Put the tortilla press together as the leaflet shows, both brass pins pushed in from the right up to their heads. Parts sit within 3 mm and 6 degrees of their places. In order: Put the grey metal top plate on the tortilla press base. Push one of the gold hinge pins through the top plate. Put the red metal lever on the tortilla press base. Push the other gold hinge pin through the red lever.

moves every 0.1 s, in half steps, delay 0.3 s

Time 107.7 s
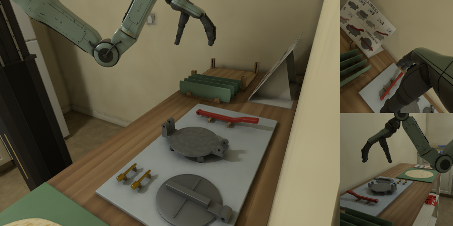C528 R521536474500600500596500471115t519487648i527625649m505626650r484626645e433543475

hold
B505500497
B517500491
B530500485
B537499480
B536499480
B528500486
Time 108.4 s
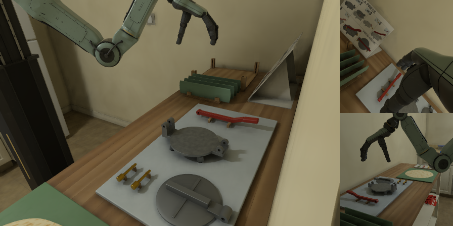C528 R524535470501600500595499469115t519487648i527625649m505626650r484626645e436543473

B513500494
hold
hold
hold
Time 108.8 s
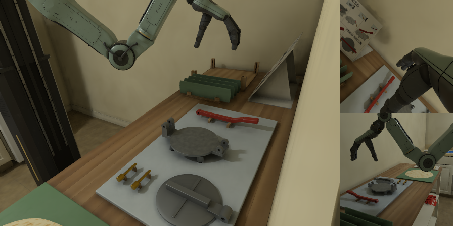C528 R539537455499600500594501465115t519487648i527625649m505626650r484626645e450543463

hold
hold
hold
hold
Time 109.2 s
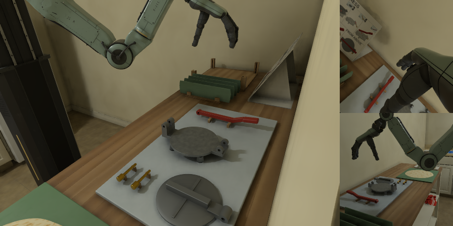C528 R537536456500600500593500465115t519487648i527625649m505626650r484626645e450543463

hold
hold
hold
Ri499500500m500494500r500499500
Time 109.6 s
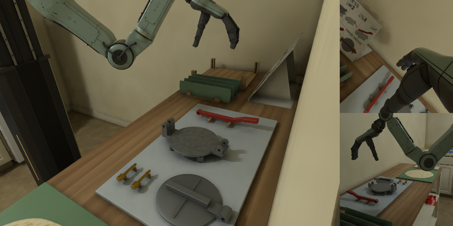C528 R538536456500600500593500465115t519487648i527625649m505626650r484626645e450543463

Ri496500500m500466495r500479501
Ri494500500m501437471r500444487
Ri494500499m502441450r502428452
Rm503468450r503452441
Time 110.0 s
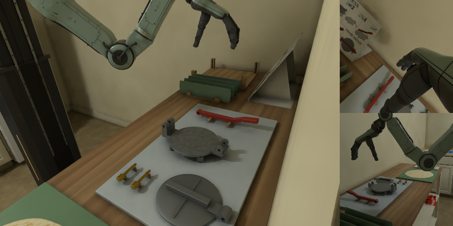C528 R538536456500600500593500465115t519487648i527625649m505621650r484624646e450543463

Rm502490471r502482457
Rm501498490
Rm500499497r500499493
Rr500501495
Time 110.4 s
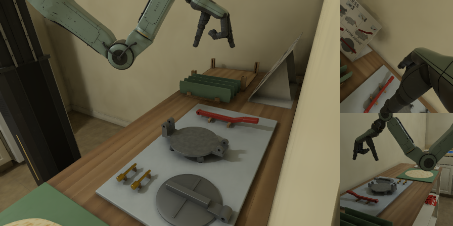C528 R538536456500600500593500464081t520487647i520621650m507554596r486549592e450543463

R500492500e500492500
R500480500e500480500
R500472500e500472500
R500478500e500478500
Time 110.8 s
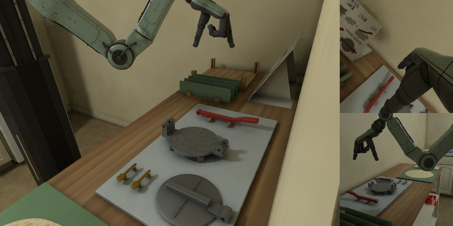C528 R538536456500600500593500465080t520487647i520620650m508552590r486548581e450543463

R500490500e500490500
hold
hold
hold
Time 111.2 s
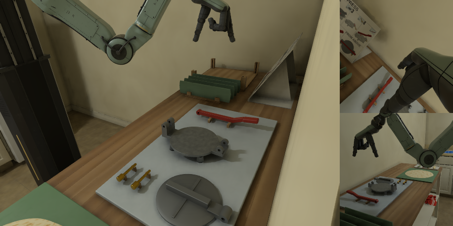C528 R538531456500600500593500465080t520487647i520620650m508552590r486548580e451538463

hold
R495504491500504500500t500502501i500499500
R494510481500508500500t500506501i500496500
R489520465500516500500t500509501i500494499
R487526448500524500500t500511501i500495499
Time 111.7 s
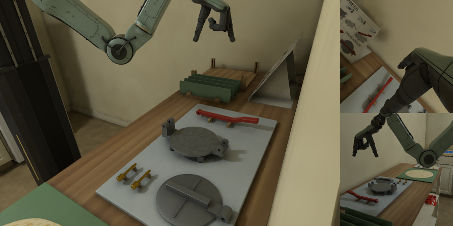C528 R538531456500600500593500465080t520487647i520620650m508552590r486548580e451538463

R481536430500530500500t500509500
R477542419499536498500t500506499i500495499
R475546415499540498500t499504499i499493500
R474546414498540501500t500507500i500491500
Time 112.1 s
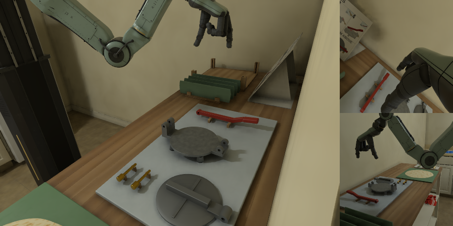C528 R536535449500600500589500454066t520496650i520611651m508552590r486548580e448541461

R474546414498540501500t500509500i500490500
R476546413497540499500t500510500i500490500
R475548411497540499500t500510500i500490500
R474548414497540499500t500509500i500490500
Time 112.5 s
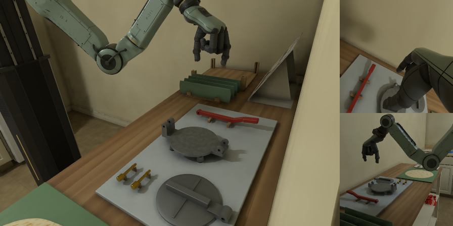C528 R530545430500600500572500430054t519505649i520602650m508552590r486548580e442546456

R474548414497540499500t500509500i500494500
R474548414498540501500t500510500i500494500
R476546413498540501500t500506500i500498500
R476546413497540499500t501507499i501488498m500500498r500500498
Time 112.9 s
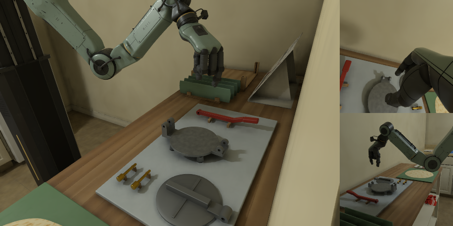C528 R524556411501600499547499412035t519517649i520590650m508552590r486548580e437548451

R476546413497540499500t500500499i500497500m500501500r500500499
R476546413497540499500t500503500
R476546413498540501500t500507499i500495499m500500499
R476546413498540501500t501517497i502485496m500500496r500500497
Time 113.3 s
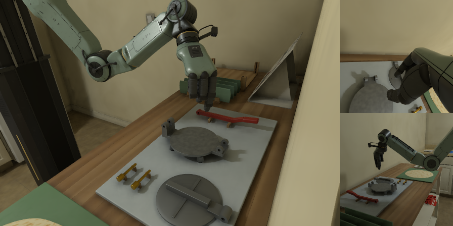C528 R518566391500600499518499402022t520527649i520583650m508552589r486548580e435548445

R477546414497540499500t500499500i500502500m500500501r500500501
R477546414497540499500m500500502
R476544417498538501500t499492502i498510502
R479540422498536501500
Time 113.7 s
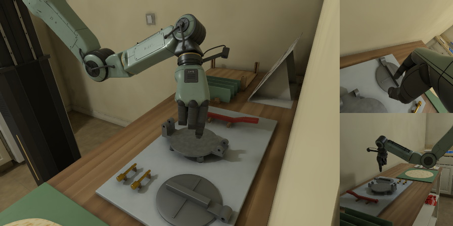C528 R513577372499600498487498401009t520535647i521574648m508553587r486548578e437545437

R482538435497532499500
R487536448497526499500
R491530468498520501500
R496522484500514500500
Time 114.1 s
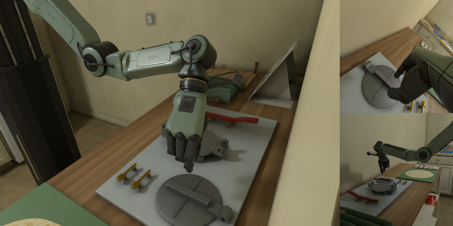C528 R507587354498600498459497409019t519530649i520582650m508553589r486548580e442537427

R500512496
R500504500499502498500
hold
hold
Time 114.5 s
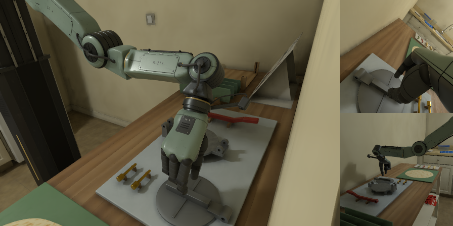C528 R505594346498600498445497417019t519530649i520582650m508553589r486548580e447528421

R502508503
R501520506
R502534508
R502542508t500504500i500498500
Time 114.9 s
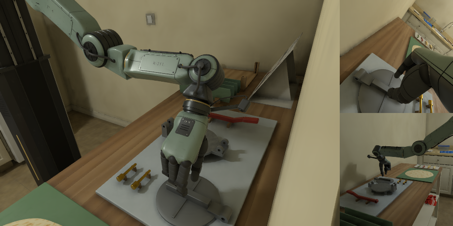C528 R505594345499600497444497417019t519530649i520582650m508553589r486548580e447528420

R502538503t500507500i501495500
R500526500i501495500
R500512500500500500500t500505500i500495500
Rt500505500i500495500
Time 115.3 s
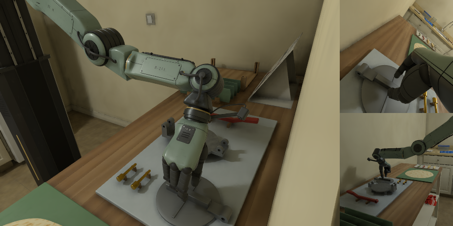C528 R505601347498600497444497417018t519531649i520582650m508553589r486548580e448527421

Rt500505500i500495500
Rt500506500i501495500
Rt500500499
Rt502514496i502487496m500500499r500500498
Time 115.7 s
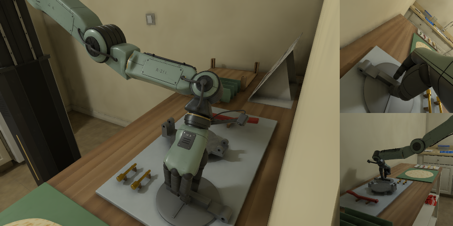C528 R505604347499600497444497417008t519537649i521575650m508553589r486548580e449525420

Rt503527490i504475490m500500496r500500496
Rt505537484i507466483
Rm500500496r500500496
Rt505536484m500500496r500500497
Ri507466484m500500496r500500497
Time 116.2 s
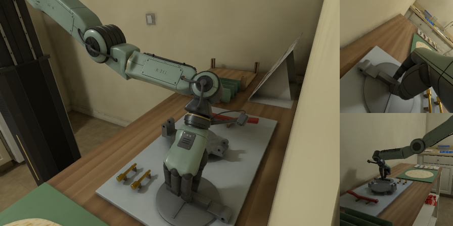C528 R505604347499600497444497417003t519540649i521571650m508553588r486548578e449525420

Rm500500496r500501497
hold
Rm500500496r500501497
hold
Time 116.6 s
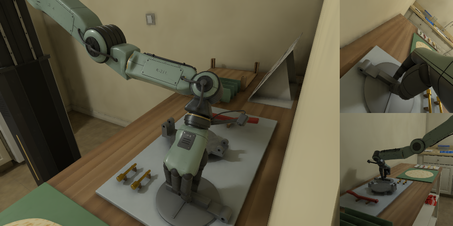C528 R505604347499600497444497417002t519541648i521571650m508553582r486549573e449525420

Rm500501497r500501497
hold
hold
R500500500m500500499r500501499
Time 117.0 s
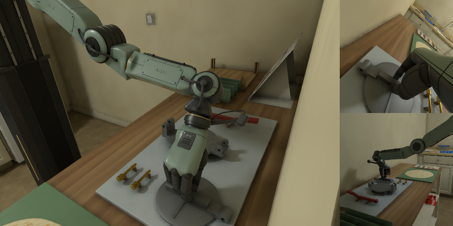C528 R505604347498600497444497417002t519541648i521571650m508553578r486550570e449525420

R500496500
R500488500
R500480500
R500470500
R502456503
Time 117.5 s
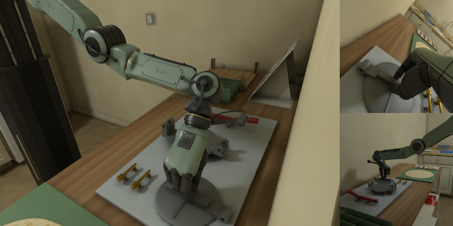C528 R505604347498600497444497417002t520541648i521571650m508554576r486551567e449525420

R503448510
R504440519
R503442530
R508450543
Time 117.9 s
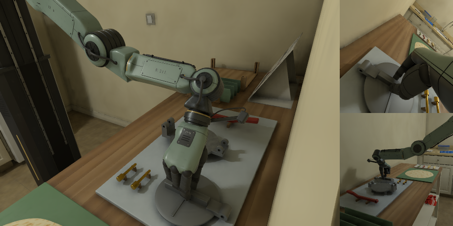C528 R505601347498600498444497417003t519541648i521571650m508554576r486551567e447528421

R509464564498502501500
R513468580
R515476595500502500500
R515480604
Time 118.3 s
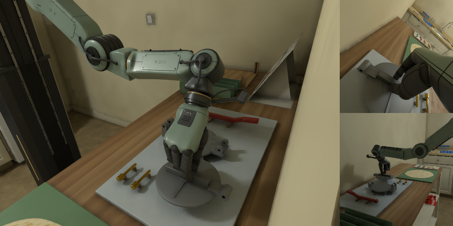C528 R506592354498600497444497417003t519541648i521571650m508554576r486551567e445533426

R514480607501502502500
R514480602501504502500
R516482597
R512484587502502499500
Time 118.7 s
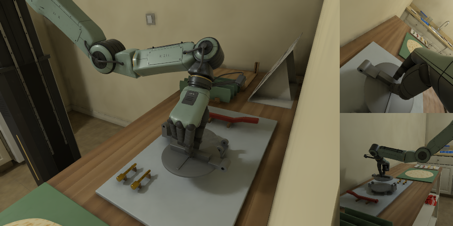C528 R510589373498600497443496418003t519541648i521571650m508554576r486551567e445538436

R509488564
R504492539
R502494520
hold
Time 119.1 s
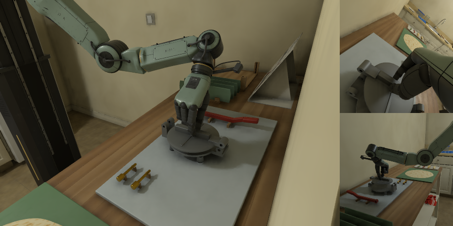C528 R514587394498600497441496419003t519541648i521571650m508554576r486551567e446540446

R498490501
hold
hold
hold
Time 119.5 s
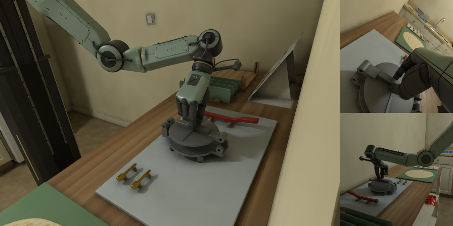C528 R515588400498600497441497419003t519541648i521571650m508554576r486551567e446540448

hold
hold
R497486502
hold
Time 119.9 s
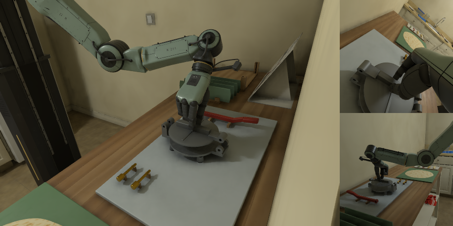C528 R514588400498600497441497419003t519541648i521571650m508554576r486551567e446540448

hold
hold
R500494500493500504500
R503498501489498509500
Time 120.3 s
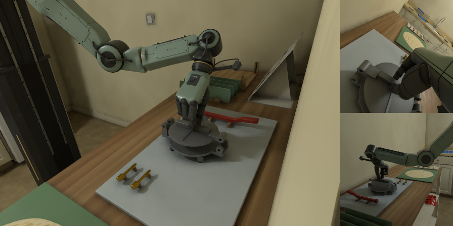C528 R514588400498600497441497419003t519541648i521571650m508554576r486551567e446541448

R502500503487498510500
R500498504488498507500
R499496503
R499492503
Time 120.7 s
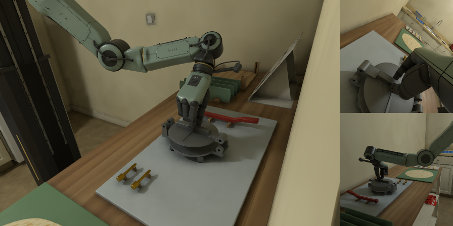C528 R514589400495600493442491419003t519541648i521571650m508554576r486551567e447539449

R500490504
R501490506
R503492510
R503492510
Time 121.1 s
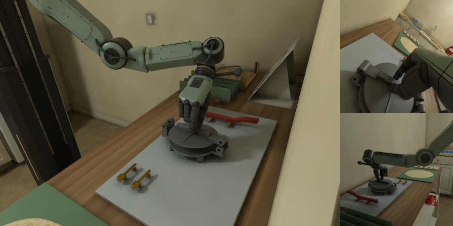C528 R515591400491599488443485419003t519541649i521571650m508554576r486551567e449539450

R501492506502500499500
R498494501505500497500
R495498496506500494500
R494502494508500493500
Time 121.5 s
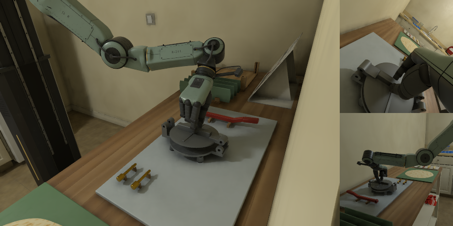C528 R516591401492599488443485419003t519541649i521571650m508554576r486551567e449538451

R494504494509500495500
R494504494509500495500
R494502497
R496498500
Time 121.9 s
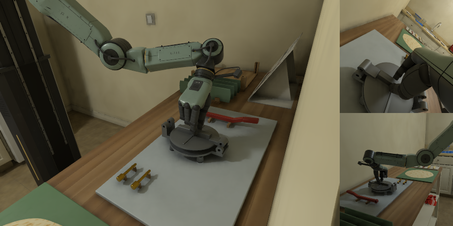C528 R515594401495600493442491419003t520541649i521571650m508554576r486551567e448539450

R498494501
hold
hold
R498500501t503519494i503482493
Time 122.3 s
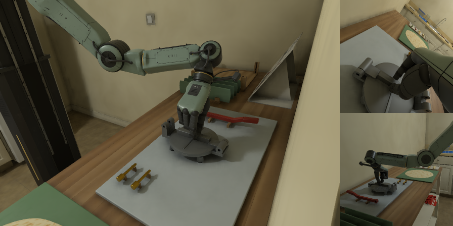C528 R515596400497600497442495418003t519541648i521571650m508554576r486551567e446540449

Rt501500500i500499500
Rt500499500i500501500
hold
Rt500500499i500500499
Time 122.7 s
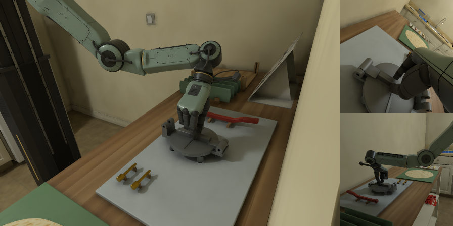C528 R515596400497600496442495419003t519541649i521572650m508554576r486551567e446540449

Ri500500499
Rt500496500i499504500m500500501r500500501
Rt500491500i499509500m500500502r500498506
Rt500492500m500499508r500497508
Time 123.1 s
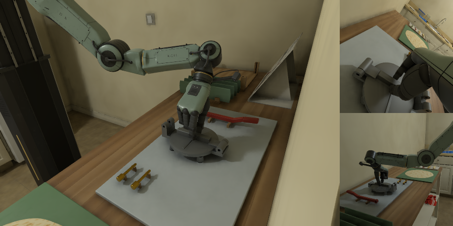C528 R515596400497600496442495419006t519538648i521574650m508554576r486551567e446540449

Rt501497500i500503500m500499505r500498508
Rm500499508r500499506
R503502501m500500506
Rm500500506r500500502
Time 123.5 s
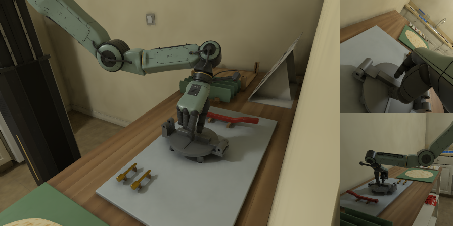C528 R515596400497600496442495419018t519531648i520582650m508553581r486549574e446540449

Rr500500501
hold
hold
R499490498500498500500
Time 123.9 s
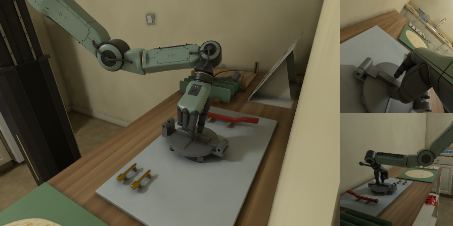C528 R515596400497600496442495418016t519532648i520581650m508552589r486548579e447540448

R497480499500494500500t500498501i499500500
R493472492500486500500
R484470484500476500500t500499500
R470478471502466499500
R456490458502458499500
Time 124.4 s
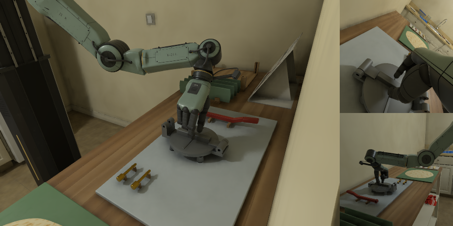C528 R515594400497600497444496417017t520531649i520581650m508552589r486548579e446541449

R447498452500454500500
R445502448500452500500
R445502448502450499500
R446502450502450499500
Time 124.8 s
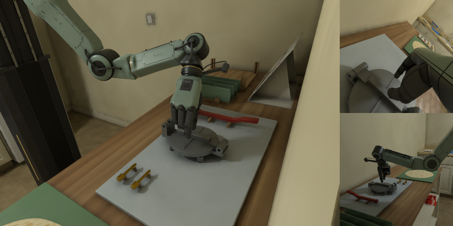C528 R509590394498600497466497406018t520530649i520582650m508552589r486548579e434550448

R446504450499452498500
R446504450499452498500
R446502450500452500500
R446502450500452500500
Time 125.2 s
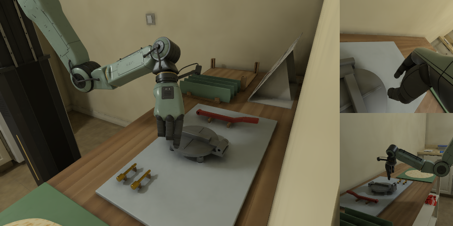C528 R497590383499600498503498400018t520530649i520582650m508552589r486548579e416559447

R447504447500452500500
R447504447500450500500
R446504450502450499500
R448504453502454499500
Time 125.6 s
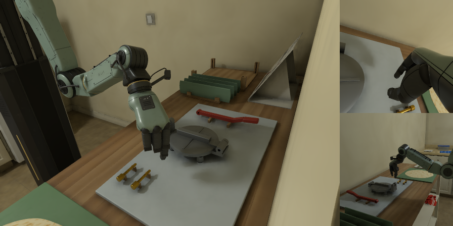C528 R485590372500600499539499408018t520530649i520582650m508552589r486548579e403563446

R459508459500460500500
R468514468499466503500
R480518481501476502500
R492516493500486500500
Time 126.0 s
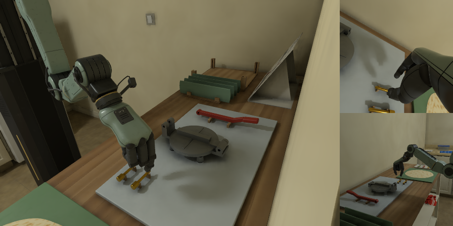C528 R473591361501600500570499429018t520530649i520582650m508552589r486548579e396564442

R499508498
R500502500
hold
hold
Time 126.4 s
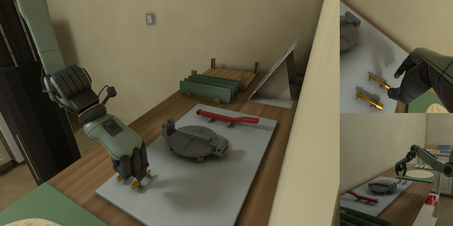C528 R468595357500600500583500444018t520530649i520582650m508552589r486548579e395563438

R500510500
R500522500
R498534501
R498540501t500502500i500497500
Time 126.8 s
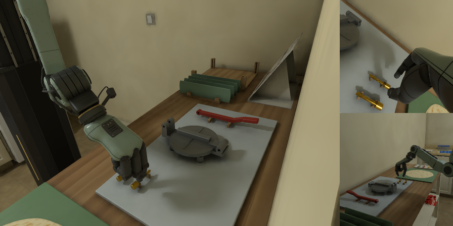C528 R468595357500600500583500444018t520530649i520582650m508552589r486548579e395563438

R498538501t500505500i501494500
R500526500500500500500t500505500i501494500
R500512500t500505500i501494500
Rt500504500i501494500
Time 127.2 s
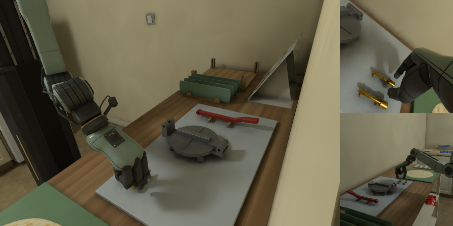C528 R468603357500600500583500444016t520531649i520580650m508552589r486548579e394564440

Rt500504500i501494500
Rt500504500i500499500
Rt500504500
Rt500505500
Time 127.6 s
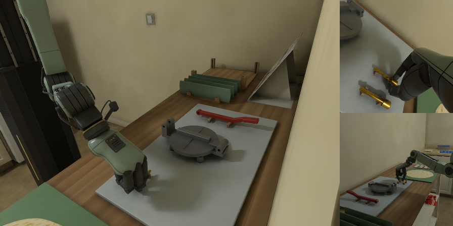C528 R468605357500600500583500444006t520537649i521573651m508552589r486548579e394564440

Rt500502500i501495499
Rt500506498i501489497m500500498r500500498
Rt501511496i502484495m500500496r500500496
R500502500t501513496i502484495
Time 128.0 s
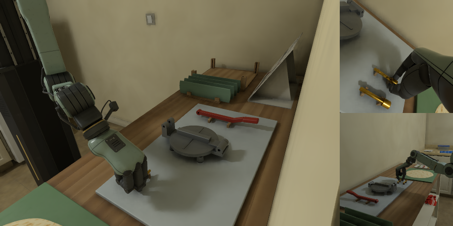C528 R468605357500600500583500444003t520541649i521573651m508552589r486548579e394564440

R500498500t501513496i503484495m500500496r500500496
R501488502m500500496r500500497
R503478501501500502500m500500496r500501497
R517470502502500503500t501514496m500500496r500501497
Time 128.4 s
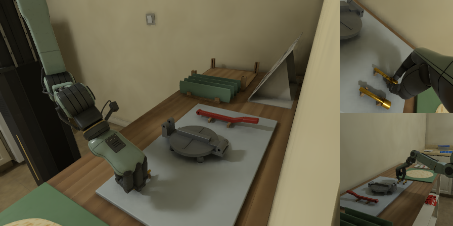C528 R468606357500600500583500444001t520541649i521571650m508553585r486548575e394564440

R537466504505500504500
R563476506506500506500m500500496r500501497
R586488509507500508500
R597496510508502509500
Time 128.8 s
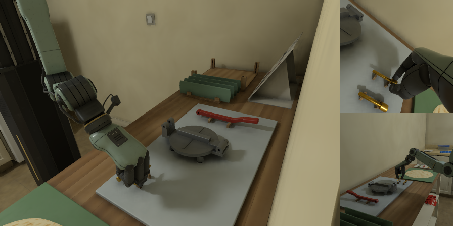C528 R471601357498600501583502444001t519541649i522570651m508553580r486549571e395563439

R598498511507502508500t503514496m500501498r500501498
R598500511508500507500
R595500510507500505500
R588500510506502506500
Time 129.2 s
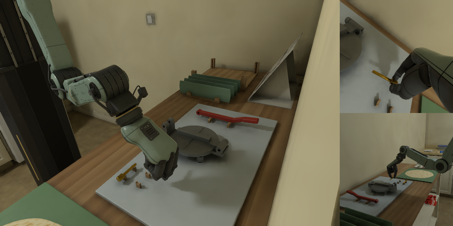C528 R489598359492599507582510444001t519541649i522570651m508553577r486550569e407558431

R580502515505502504500
R563502517504500503500
R545502518501500502500
R530502517500500500500
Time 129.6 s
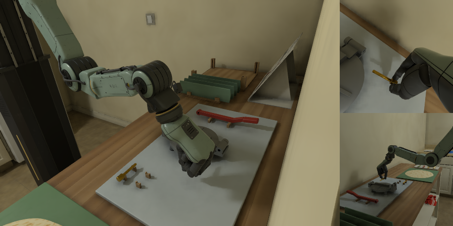C528 R509599361486598513581518444002t519541649i522570651m508554575r486551567e423548424

R520502514500500500500
R509502508
hold
hold
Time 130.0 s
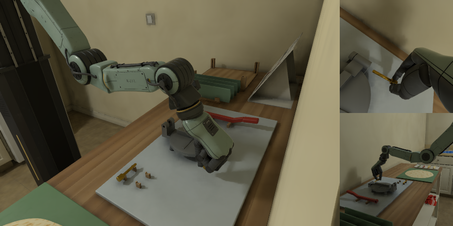C528 R519599365484598514581521444002t519541649i522570651m508554575r486551567e432542422

Rt504514495i502486495r500501500
hold
R500498500500504500500
R500498500498506501500
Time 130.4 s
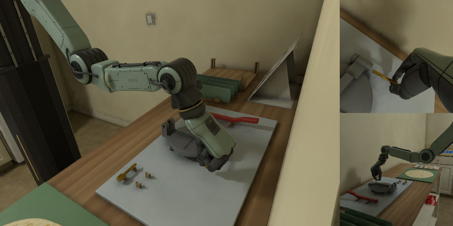C528 R520599366484598514580521444002t519541649i522570651m508554575r486551567e433542422

R503498501497506502500
R503500501497506502500
R501500502
R502500503
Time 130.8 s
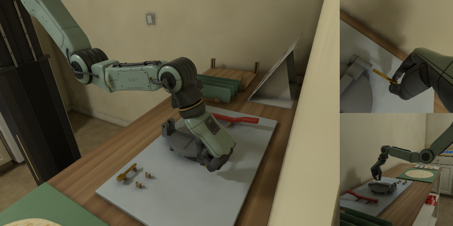C528 R520599366485598514579521442002t520541648i522570650m508554575r486552567e433542423

R502498503
R503498505
R504500507
R504500507
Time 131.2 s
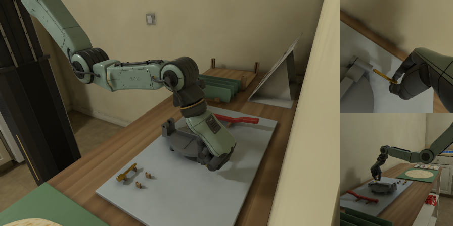C528 R520599366484598513577520440002t520541648i522570650m508554575r486552567e433542424

R504500507
R504500507
hold
hold
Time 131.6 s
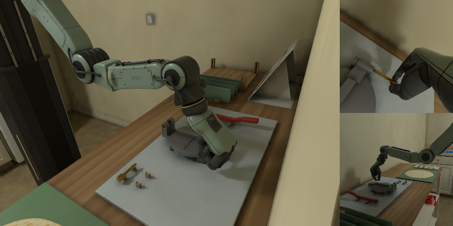C528 R521599367484598513577520440002t520541648i522570650m508554575r486552567e434542424

R500498500
R497498495
R492500491
R490500487
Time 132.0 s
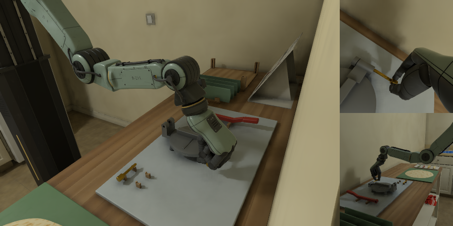C528 R521599367484598513577520440002t520541648i522571650m508554575r486552567e434542424

hold
hold
R500500500
hold
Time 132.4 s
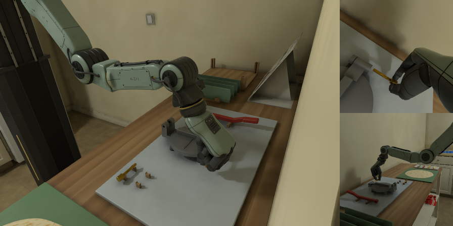C528 R520599366484598513577520440002t520541648i522570650m508554575r486552567e433542424

hold
R500500500500498500500
R501500502500496500500
R501500502500494500500
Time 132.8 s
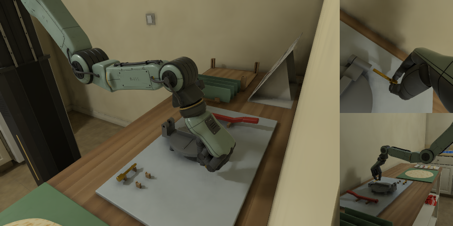C528 R520599366484598513577521440002t520541648i522570650m508554575r486552567e433542423

R501500502502494499500
R501498502
R502498503
R503498505
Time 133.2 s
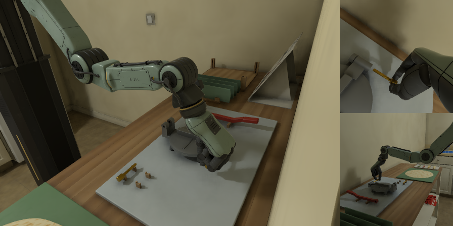C528 R520599366484598512579521443002t520541648i522570650m508554575r486552567e433542423

R503500505
R504500507
R504500507
R503500505
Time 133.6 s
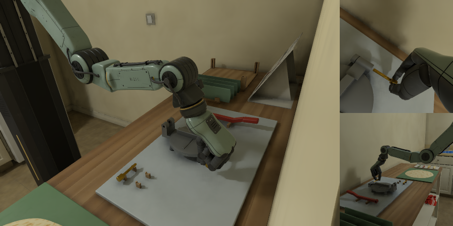C528 R520599367484598513580521443002t520541648i522570650m508554575r486552567e433542423

R503500505
hold
hold
hold
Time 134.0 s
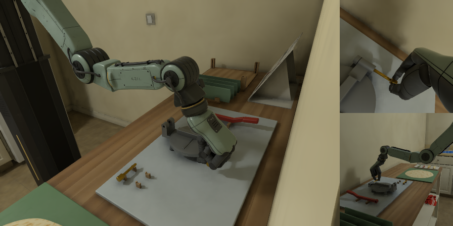C528 R521599368484598513580521443002t520541648i522570650m508554575r486552567e433542424

R504498507t504520493i503479492m500500501
R510498513t504522492i503477491
R514500520
R516500525t504522492
R518500529
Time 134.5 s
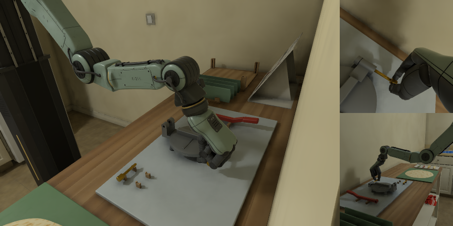C528 R522599369484598513580521443002t521541648i522570650m508554575r486552567e434542424

R519500530
R517500527
R515500522
R512500516
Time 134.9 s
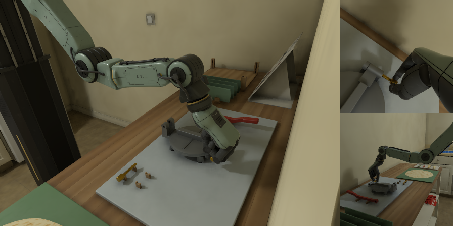C528 R525599374484598513580521443001t520542648i521570650m508554576r486552567e435542426

R510500513
R505500509
R502500503
hold
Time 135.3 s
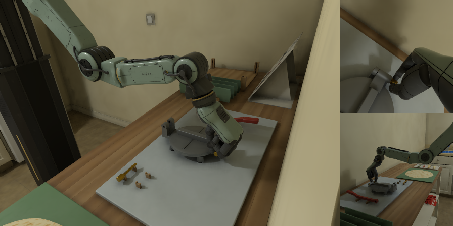C528 R528599379484598513580521443001t520542648i521570650m508554576r486552567e437542429

hold
Rt503511497i502488496
R501498502t501500500i500499500
Rt500499500i500501500
hold
Rt500500499i500500499
R501498502t501499500i500501500
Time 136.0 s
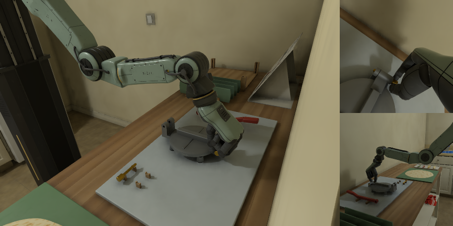C528 R529599379484598513580521443003t519541648i521571651m508554576r486552567e437542429

R500490500t500495500i499505500r500500501
R500478500t500494500i499507499m500501504r500498505
R500462500t500496500i499504499m500500506r500499506
R500452500t500499500i500501500m500496507r500499506
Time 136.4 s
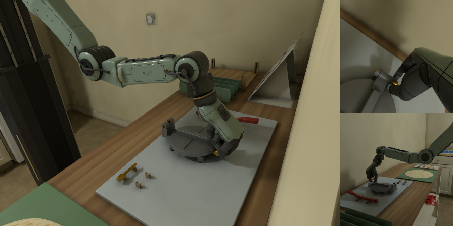C528 R529599380484598513580521443005t519539648i521573650m508554576r486552567e437542429

R500458500m499499507r500499506
R500472500m499501504r500498505
Rm500502504r500499504
R500496500
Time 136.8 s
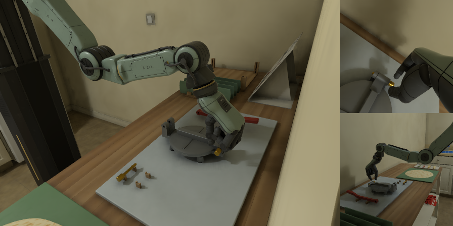C528 R529592380484598513580520443013t519534648i520579650m509553582r486550573e438541429

Rm500500502
Rm500499502
hold
Rt500495502i500507502m499500506
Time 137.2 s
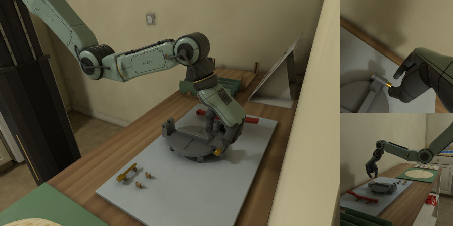C528 R529588380484598513580521443012t519534648i521578650m508553588r486549579e438541428

Rt500481503i501519503m498506526
Rt500466502i504532501m498533550
Rt500463499i507531499m501560550
Rt500472496i504525497m501558529
Ri506515497m501539508
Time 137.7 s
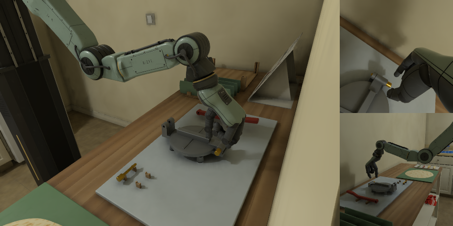C528 R529588380484598513580521443033t519521651i522592653m506555609r486549579e438541428

Rm501519500
hold
hold
hold
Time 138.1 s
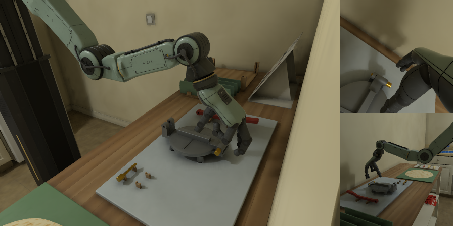C528 R529588380484598513580521443115t519488648i529624650m508621650r486549579e438541428

hold
R502500508498494501500t500507501i500495501m500497500
R505500518497486499500t500511501i500491501m500493500
R510502531496476497500t500512501i500489500m500490500
R514502545496466497500t500511500i500490500m500490500
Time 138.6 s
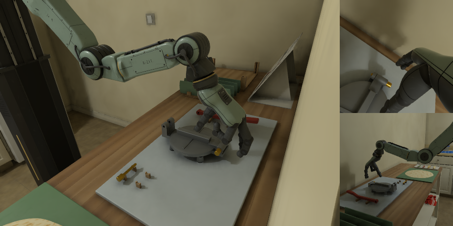C528 R529588380484598513580521444115t519487647i531625649m508626650r486549579e438541428

R519502558495456496500t500510500i500491500m500490500
R521502566497450495500t500511500i500490500m500490500
R520504569497448495500t500511500i500490500m500489500
R520502569496448493500t500511500i500490500m500489500
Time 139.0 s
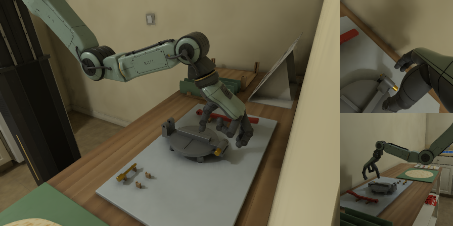C528 R532588388483598506591518462091t519503649i531611650m508614650r486549579e438542431

R520502569498448492500t500510500i500490500m500489500
R522502568501448493500t500510500i500489500m500490500
R521504566501448493500t500508500i500489500m500490500
R521502566501448493500t500509500i500489500m500490500
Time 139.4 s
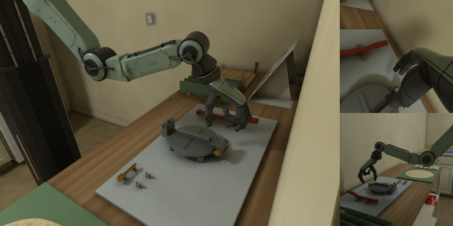C528 R537589402487599496599513500064t519516649i531598650m508600650r486549579e438544435

R519502567501450493500t500507500i500495500m500490500
R519502567502448492500t500502500i500496500m500495500
R519504567503448494500m500499500
R519504563503450494500t500504499i500496499m500498499r500500499
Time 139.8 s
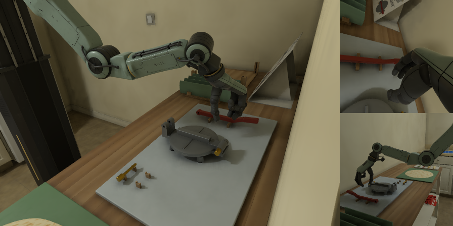C528 R542589417495600492592508539039t519527649i531584650m508587650r486549579e440543438

R517508555503454494500t500501500i500500499m500499500r500500501
R515512542503460494500t500502500i500499500
R509516527504472495500t501505499i500498500m500498500r500500498
R502514512503484498500t500500501i500501500m500499500r500499500
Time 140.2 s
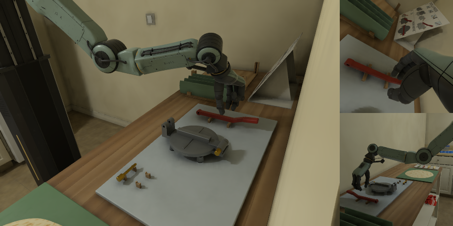C528 R547591431503600492570503571032t519531648i531580650m508582649r486549579e446539439

R499508503t500499500i500502500
Rr500500501
Rt500499500
hold
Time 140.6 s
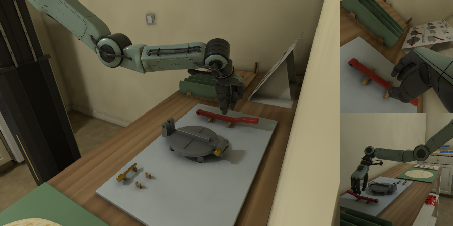C528 R549594437507600495556500583030t520532649i531580649m508581649r486548579e450534439

R500502500
R500512500
R500522500
R499534498
R501542497t500502500m500499500
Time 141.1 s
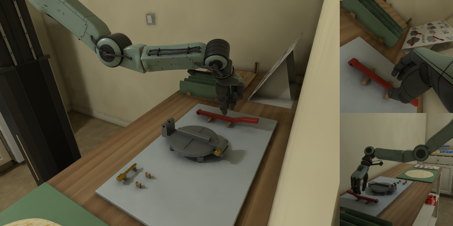C528 R549594437507600495556500583032t519531649i531582650m508581650r486549579e450534439

R500538500t500506500i500496500m500496500
R500526500
R500512500t500505500i500496500m500496500
Rt500504500i500496501m500496501
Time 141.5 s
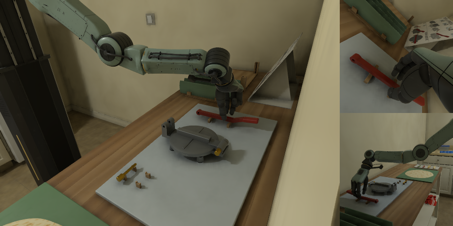C528 R549601436507600495556500583031t519531649i531582650m508581650r486549579e451533438

Rt500504500m500496501
Rt500504500i500495500m500496500
Rt500505500i500493500m500499500
Rt500505500i500493500
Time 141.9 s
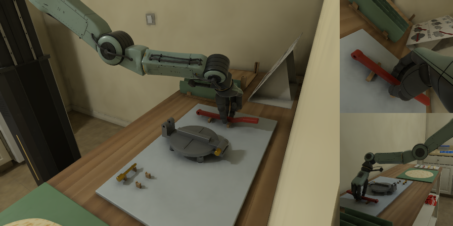C528 R549604436507600495556500583020t520538649i531577650m508576650r486549579e452532438

Rt500507498i499496498m500496499
Rt502520492i498490495m500490496r500500497
Rt504532486i497484493m499484493
Rt504534484i497482493m499483492r500500496
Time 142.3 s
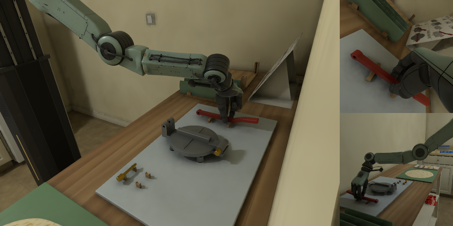C528 R549604437507600495556500583013t520541649i531573651m508574650r486549579e452532438

R500500500i497481493r500500497
R500488500r500500497
R496474497r500501497
R489450485t504533485m498483492r500501497
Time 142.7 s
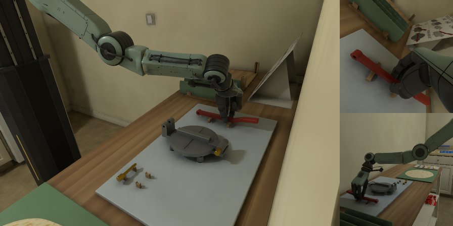C528 R549604436507600495556500583010t520543648i531572650m508572649r486549576e452532438

R474436471
R455438449501500497500r500501497
R443454431
R436468423
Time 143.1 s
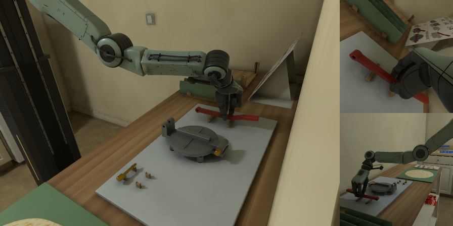C528 R548599435507600495556500583010t520544648i532572650m509573649r486549572e450534438

R435474422500500500500t505533485r500501498
R434478420
R435478422500500500500
R439480429499500498500
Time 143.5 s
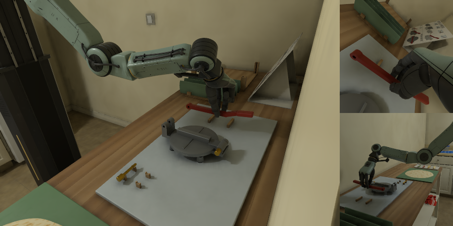C528 R536589422509599495556499583010t520543648i532572650m508573649r486550569e441540433

R448484435
R463492454500500500500
R478498473
R489498488
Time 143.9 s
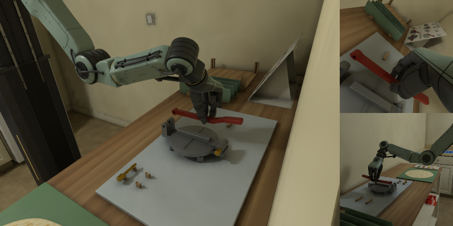C528 R522585406510599495556498583010t520543648i532572650m508573649r486551568e433544427

hold
R498496501
hold
R500498500
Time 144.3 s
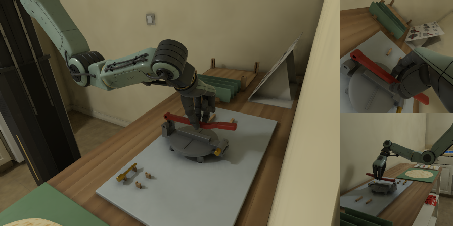C528 R517585399510599495556498583010t520543648i532572650m508572649r486551568e430544424

R500502500493502504500
R502504499489504509500
R501506502487502510500
R500504500488500507500
R498502501493500504500
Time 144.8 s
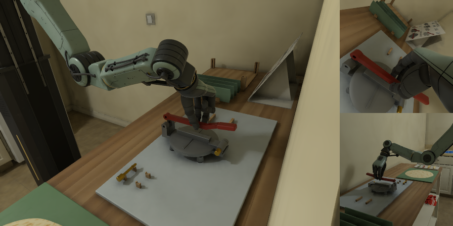C528 R516586398509599493557501582010t520543648i532572650m508572649r486551568e430544425

R499500503
R502500503
R503500505
R504498507
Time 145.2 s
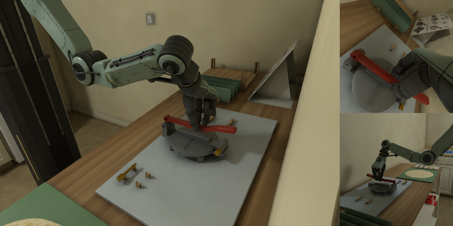C528 R516587398503599486557510581010t520543648i532572650m508573649r486551568e432544426

R504498507
R499502503504500495500
R497506499509500492500
R494512494511500491500
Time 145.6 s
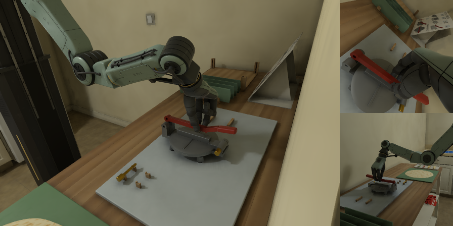C528 R517588399503599486557510581010t520543648i532572650m508573650r486551568e432544427

R495514491511500491500
R495514496509500495500
R496510497505500497500
R499504498
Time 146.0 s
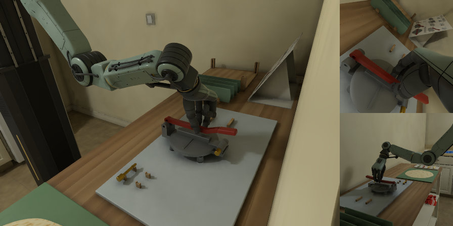C528 R517590399507599491557503582010t520543648i532572650m508573650r486551568e431545426

hold
R500500500
hold
R500502500t504525490i497485494m499487494
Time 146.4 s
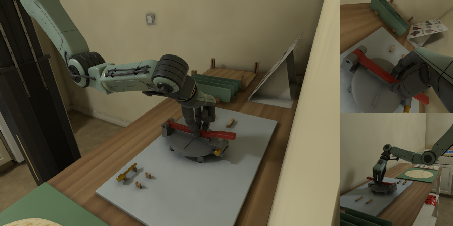C528 R517593398510599496557498582010t520543648i532572650m508573650r486551568e429545425

Rt501509497i499495498m500495498
Rt500499500i500501500m500501500
hold
Ri500501500m500501500
Rt500500499i500501500m500501500
R500498500t500498500i500503500m500503500
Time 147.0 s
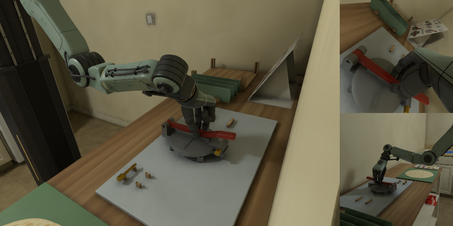C528 R517593398510599496557498582012t520542648i532573650m509573650r486551568e429545425

R500490500t500492500i499506500m500507500r500499503
R500478500t500490501i499507500m500507500r500498507
R500462500t500493500i499504500m500504500r500497508
R500452500m499500500r500499507
R500458500r500500505
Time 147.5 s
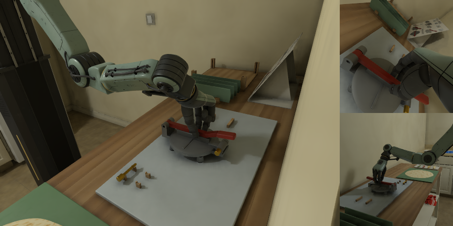C528 R517592398510599495558498582020t520538648i532577650m509578650r486551568e429545425

R498474501m500499500r500500503
R498488501
Rr500500501
hold
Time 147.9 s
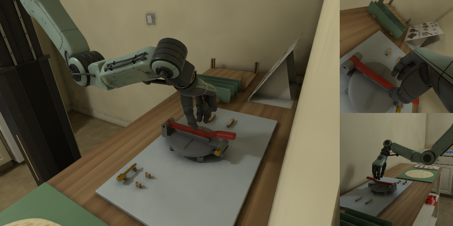C528 R517583398510599495558498582031t520532648i531581650m508581650r486549578e430544424

hold
Rt500499501i500502500m500499500
Rt499490502i498513502m499491495
Rt499474502i496529502m498478474
Rt501467501i493532500m499476456
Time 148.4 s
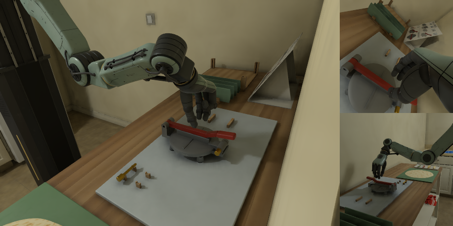C528 R516582398510599495558498582031t520532648i531581650m508581650r486549580e431544424

Rt501468497i492527496m501486454
Rt500480497i493515496m501495469
Rm501499487
Rm500499495
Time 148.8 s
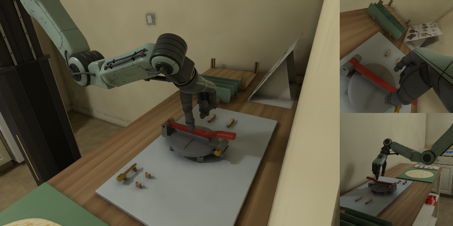C528 R516582398510599495558498582058t519507651i526610653m506558621r486549580e431544424

hold
R497500499500504500500t500508501i500497501
R491500496500508500500t501512502i500494502
R479504487501516502500t501513501i500491501
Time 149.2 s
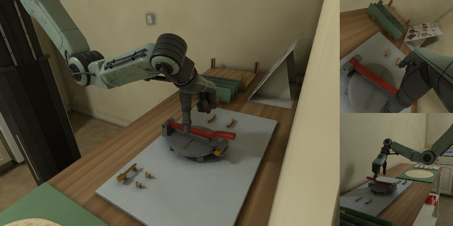C528 R516582398510599495558498582083t519487647i520625648m508553591r486549580e431544424

R464506477501526502500t500511500i500490500
R448508469501536502500t500511500i500490500
R436510465501544502500t500511500i500491500
R432510460502550503500t500511500i500490500
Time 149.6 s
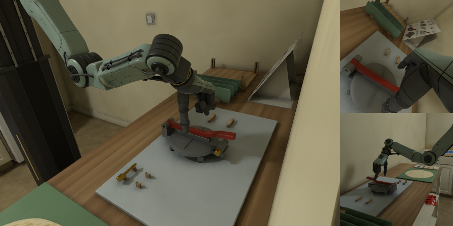C528 R514582397509599495563498578068t520499649i520618650m508553590r486549580e428546424

R431512459502552503500t500511500i500490500
R431512459504552503500t500510500i500490500
R431512459504550503500t500509500i500490500
R431512459502550503500t500508500i500489500
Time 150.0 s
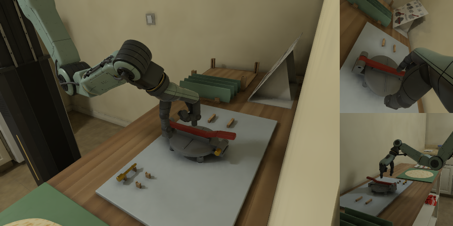C528 R501584389506600494585498553047t520513649i520604650m508553590r486549580e415554428

R429512460502552503500t500508500i500489500
R431512459501552502500t500499500i500498500
R431512459503550501500t501508498i501490498m500500498r500500499
R431512459503550501500t500499500i500497500m501500500r500499500
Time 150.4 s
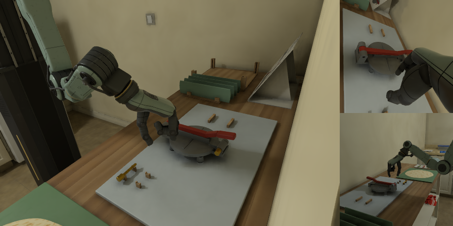C528 R485587380502600495599499516028t520525649i520591650m508553590r486549580e403560434

R430512457501552502500t500503500i500496500m500500501
R437514462501548502500t500509498i501491498m500500499r500500499
R449518471503540501500t499500500i500499500m499500500r500501500
R465520478501530502500t500501500i500499500
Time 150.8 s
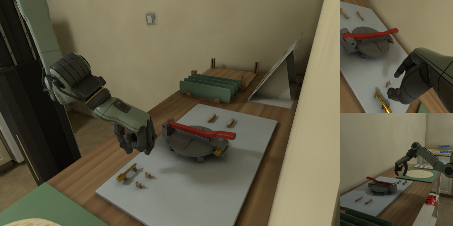C528 R469589372501600498597499477018t520530648i520582649m508552589r486548579e393564441

R481522487501520502500t500496501i499504501m500500501r500500501
R493516495501510502500
R500508500498504501500
hold
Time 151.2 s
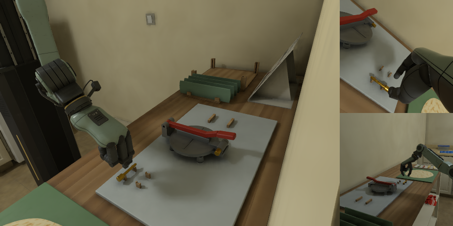C528 R458593365500600500586500448015t519532648i521579649m508552589r486549579e388566446

hold
R500498500
R500504500
R500514500
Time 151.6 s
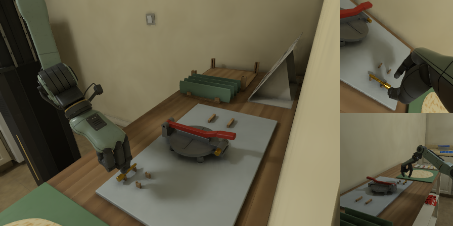C528 R457595365500600500583500444017t520531648i520581650m508552589r486548580e388566448

R500528500
R500540500
R500540500t500503500i500498500
R500530500t500504500i500496500
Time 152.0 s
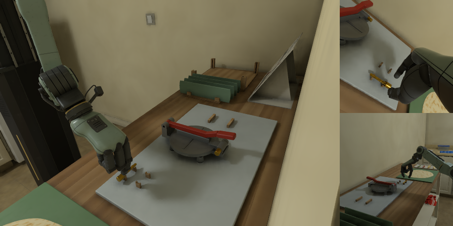C528 R457597364500600500583500444017t520531648i520581650m508552589r486548580e388566448

R500520500500500500500t500504500
Rt500503500i501496500
Rt500503500i501496500
R498500501i500496500
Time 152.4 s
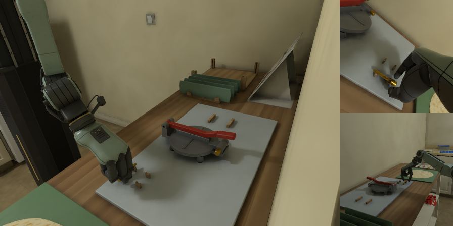C528 R457605364500600500583500444013t520534648i520578650m508552589r486548580e387566450

Rt500503500i500496500
Rt499503500i500496500
Rt500503500i500501500
Rt500503500i500501500
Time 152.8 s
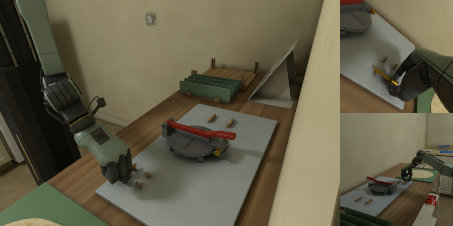C528 R457605365500600500583500444007t520537648i521574650m508552589r486548580e386566450

Rt500503500
Rt500504500
Rt500502499i500496499
R500492500t500506498i501491497m500500497r500500497
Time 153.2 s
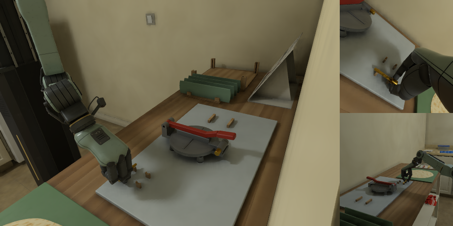C528 R457605364500600500583500444004t520540648i521574650m508552589r486548580e386567450

R500480500t501511496i502486495m500500496r500500496
R509468511t501512496i502487496m500500496
R521460529502500499500m500500496r500500497
R535460554m500500496r500500497
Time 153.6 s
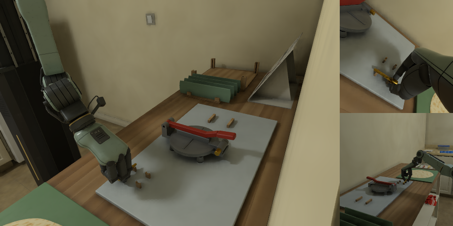C528 R457604365500600500583500444002t520542648i521572650m508553588r486549578e386567450

R548468574503502498500m500500496r500500497
R552478581m500500496r500501497
R550486577503500498500m500500496r500501497
R545490567503500498500
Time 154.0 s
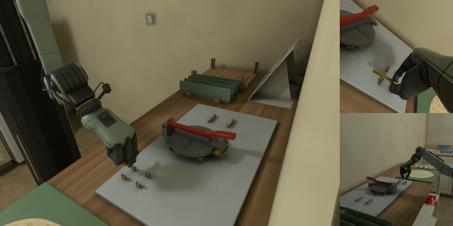C528 R463596373500600500583500444001t519542648i521572650m508553582r486549574e387567451

R535494554m500501497r500501497
R527498540
R521500529502500499500
R513500518m500500499r500502499
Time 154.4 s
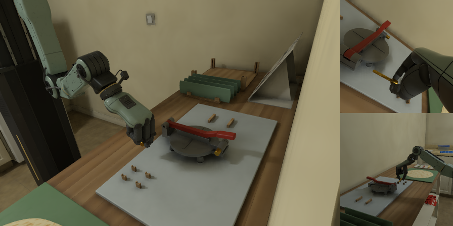C528 R473593389501600502582500443001t519542648i521572650m508553578r486550570e386567456

R504500507
hold
hold
R500500500503502498500
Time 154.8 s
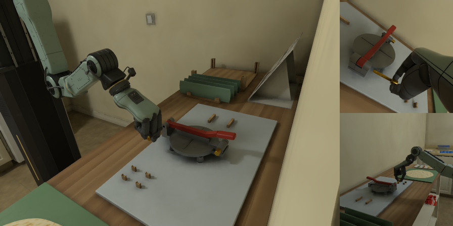C528 R477593394501600502582500443002t519542648i521572650m508554576r486552568e386567457

R501500502505504497500
R501500502505504497500
R500500500505504497500
R500500500t503511496
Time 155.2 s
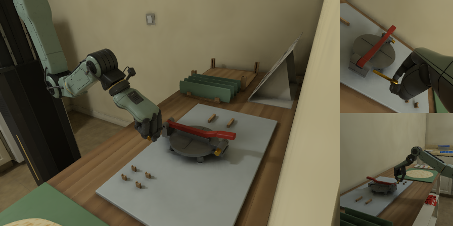C528 R477593395502600504581500442002t519542648i521572650m508554576r486552568e386567457

R501498502
R503498505
R504500507
R504500507
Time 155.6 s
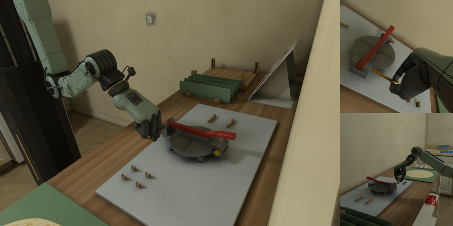C528 R477593395504600507580501440002t520542648i521572650m508554576r486552568e386567457

R504500507
R504500507
R504500507
hold
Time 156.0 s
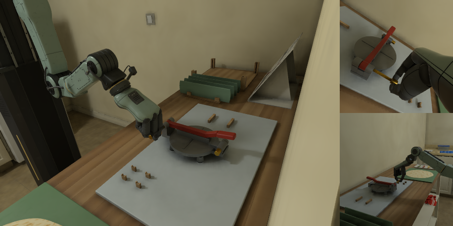C528 R478593396504600507580501440002t520542647i521572650m508554576r486552568e386567457

hold
R500498500
R496498493
R494500490
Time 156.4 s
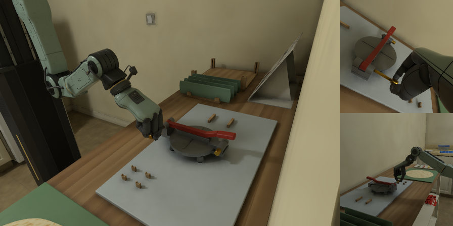C528 R478593396504600507580501440002t519542647i521572650m508554576r486552568e386567457

R493500488
R495500491
hold
hold
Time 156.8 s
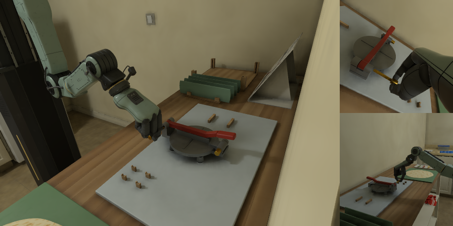C528 R478593395504600507580501440002t520542647i521572650m508554576r486552568e386567457

hold
R501500502500498500500
R501500502500496500500
R501498502502494499500
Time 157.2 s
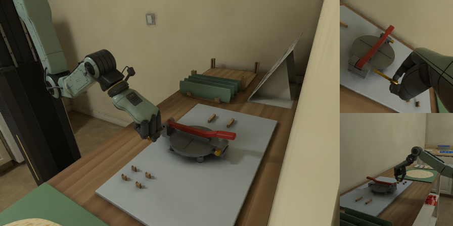C528 R477593394504600507580501440002t520542647i521572650m508554576r486552568e386567457

R501498502502494499500
R501500502
R501500502
R503500505
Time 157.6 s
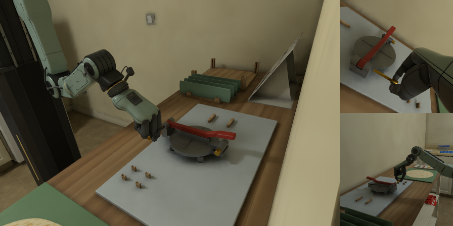C528 R477593395504600508582501443002t520542647i521572650m508554576r486552568e387567456

R504500507
R504500507
R503500505
R503500505
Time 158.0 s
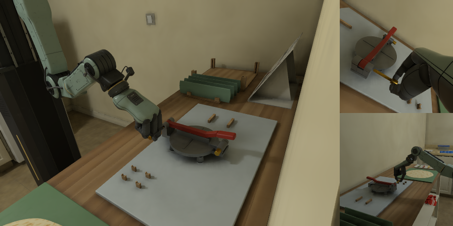C528 R478593396504600508583501444002t520542647i521572650m508554576r486552568e387567456

R503498505
R502498503
hold
hold
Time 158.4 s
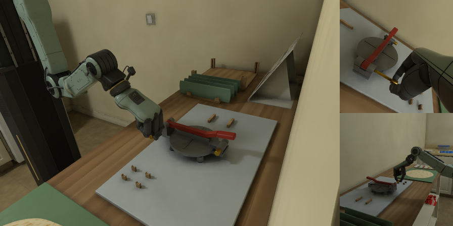C528 R479593397504600508583501444002t520542647i521572650m508554576r486552568e387567457

R504500507t502514496i502485495
R510500513t503519494i504481493
R514500520i504480493
R516500525t503520493i503480492
R518500529i502479492
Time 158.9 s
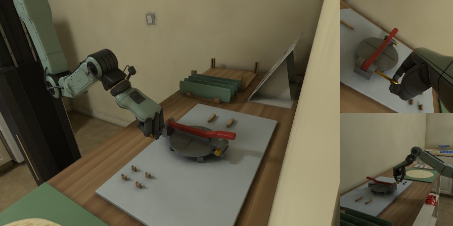C528 R479593398504600508583501444002t520542647i521572650m508554576r486552568e387567457

R518500529
R516500525
R515500522
R511500519
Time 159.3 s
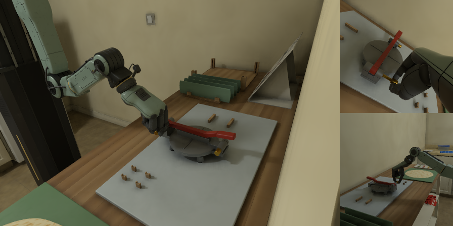C528 R483593403504600508583501444001t520543648i521572650m508554576r486552568e387567458

R508500514
R504500507
hold
hold
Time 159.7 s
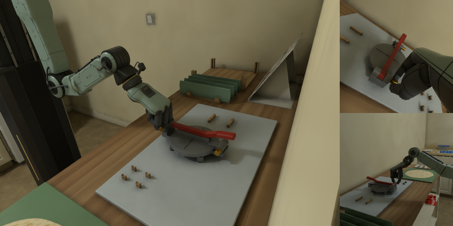C528 R486593408504600507583501444001t520543648i521572650m508554576r486552568e387567458

Rt502510497i502489497
R502498503t500501500i500500501
Rt500499500i500501500
hold
Rt501499500i500500499
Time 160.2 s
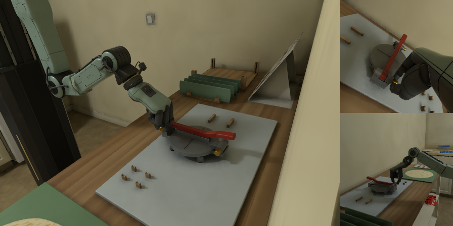C528 R486593408504600507582501443001t519543648i521572650m508554576r486552568e387567458

R500498500t501501500i500498500
R499490498t501498500i500501500
R498478497t501499499i500501499
R493458495t500495500i499504499m500500501r500499501
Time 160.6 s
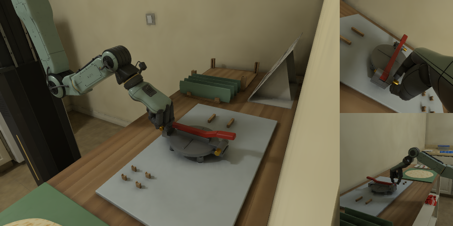C528 R487593409504600508583501444004t519541648i521574650m508554576r486552568e387567458

R483440491t500491501i499508500m500499506r500498505
R470428487t500488501i499511500m500499505r500497508
R459424484t500487501i499512501m500499508r500497508
R458430482t500487500i499511500m500500505r500499506
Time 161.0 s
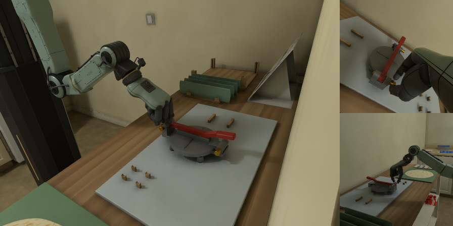C528 R486588408504600508583501444007t520539647i521576649m508554576r486552568e389567457

R464440486t500489500i500509500m500500507
R476458490r500500502
R485474494
R492488498
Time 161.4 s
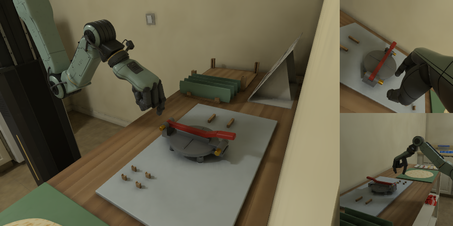C528 R478572405505600507583500444029t519524649i519590650m508552585r486548577e391566454

hold
R499500498
hold
hold
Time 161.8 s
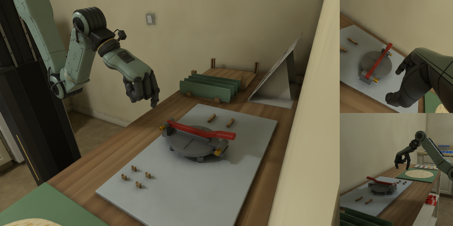C528 R474566404505600508583500444038t519517649i520595650m508552589r486548579e393566452

hold
hold
hold
hold
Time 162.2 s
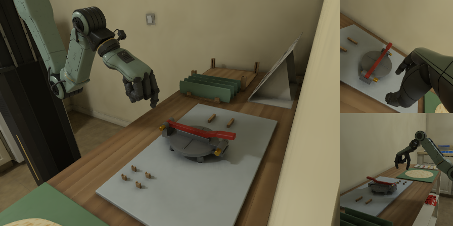C528 R474566403504600508583501444038t519517649i520595650m508552589r486548579e393566452

hold
hold
hold
hold
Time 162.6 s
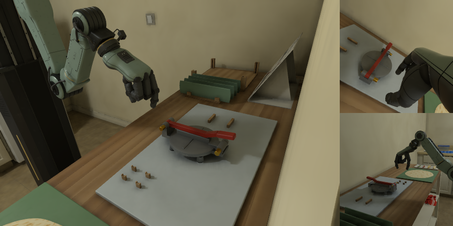C528 R474566403504600508583501444038t519517649i520595650m508552589r486548579e393566452

hold
hold
hold
hold
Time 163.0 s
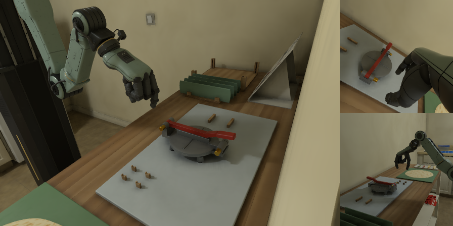C528 R474566403504600508583501444038t519517649i520595650m508552589r486548579e393566452

done
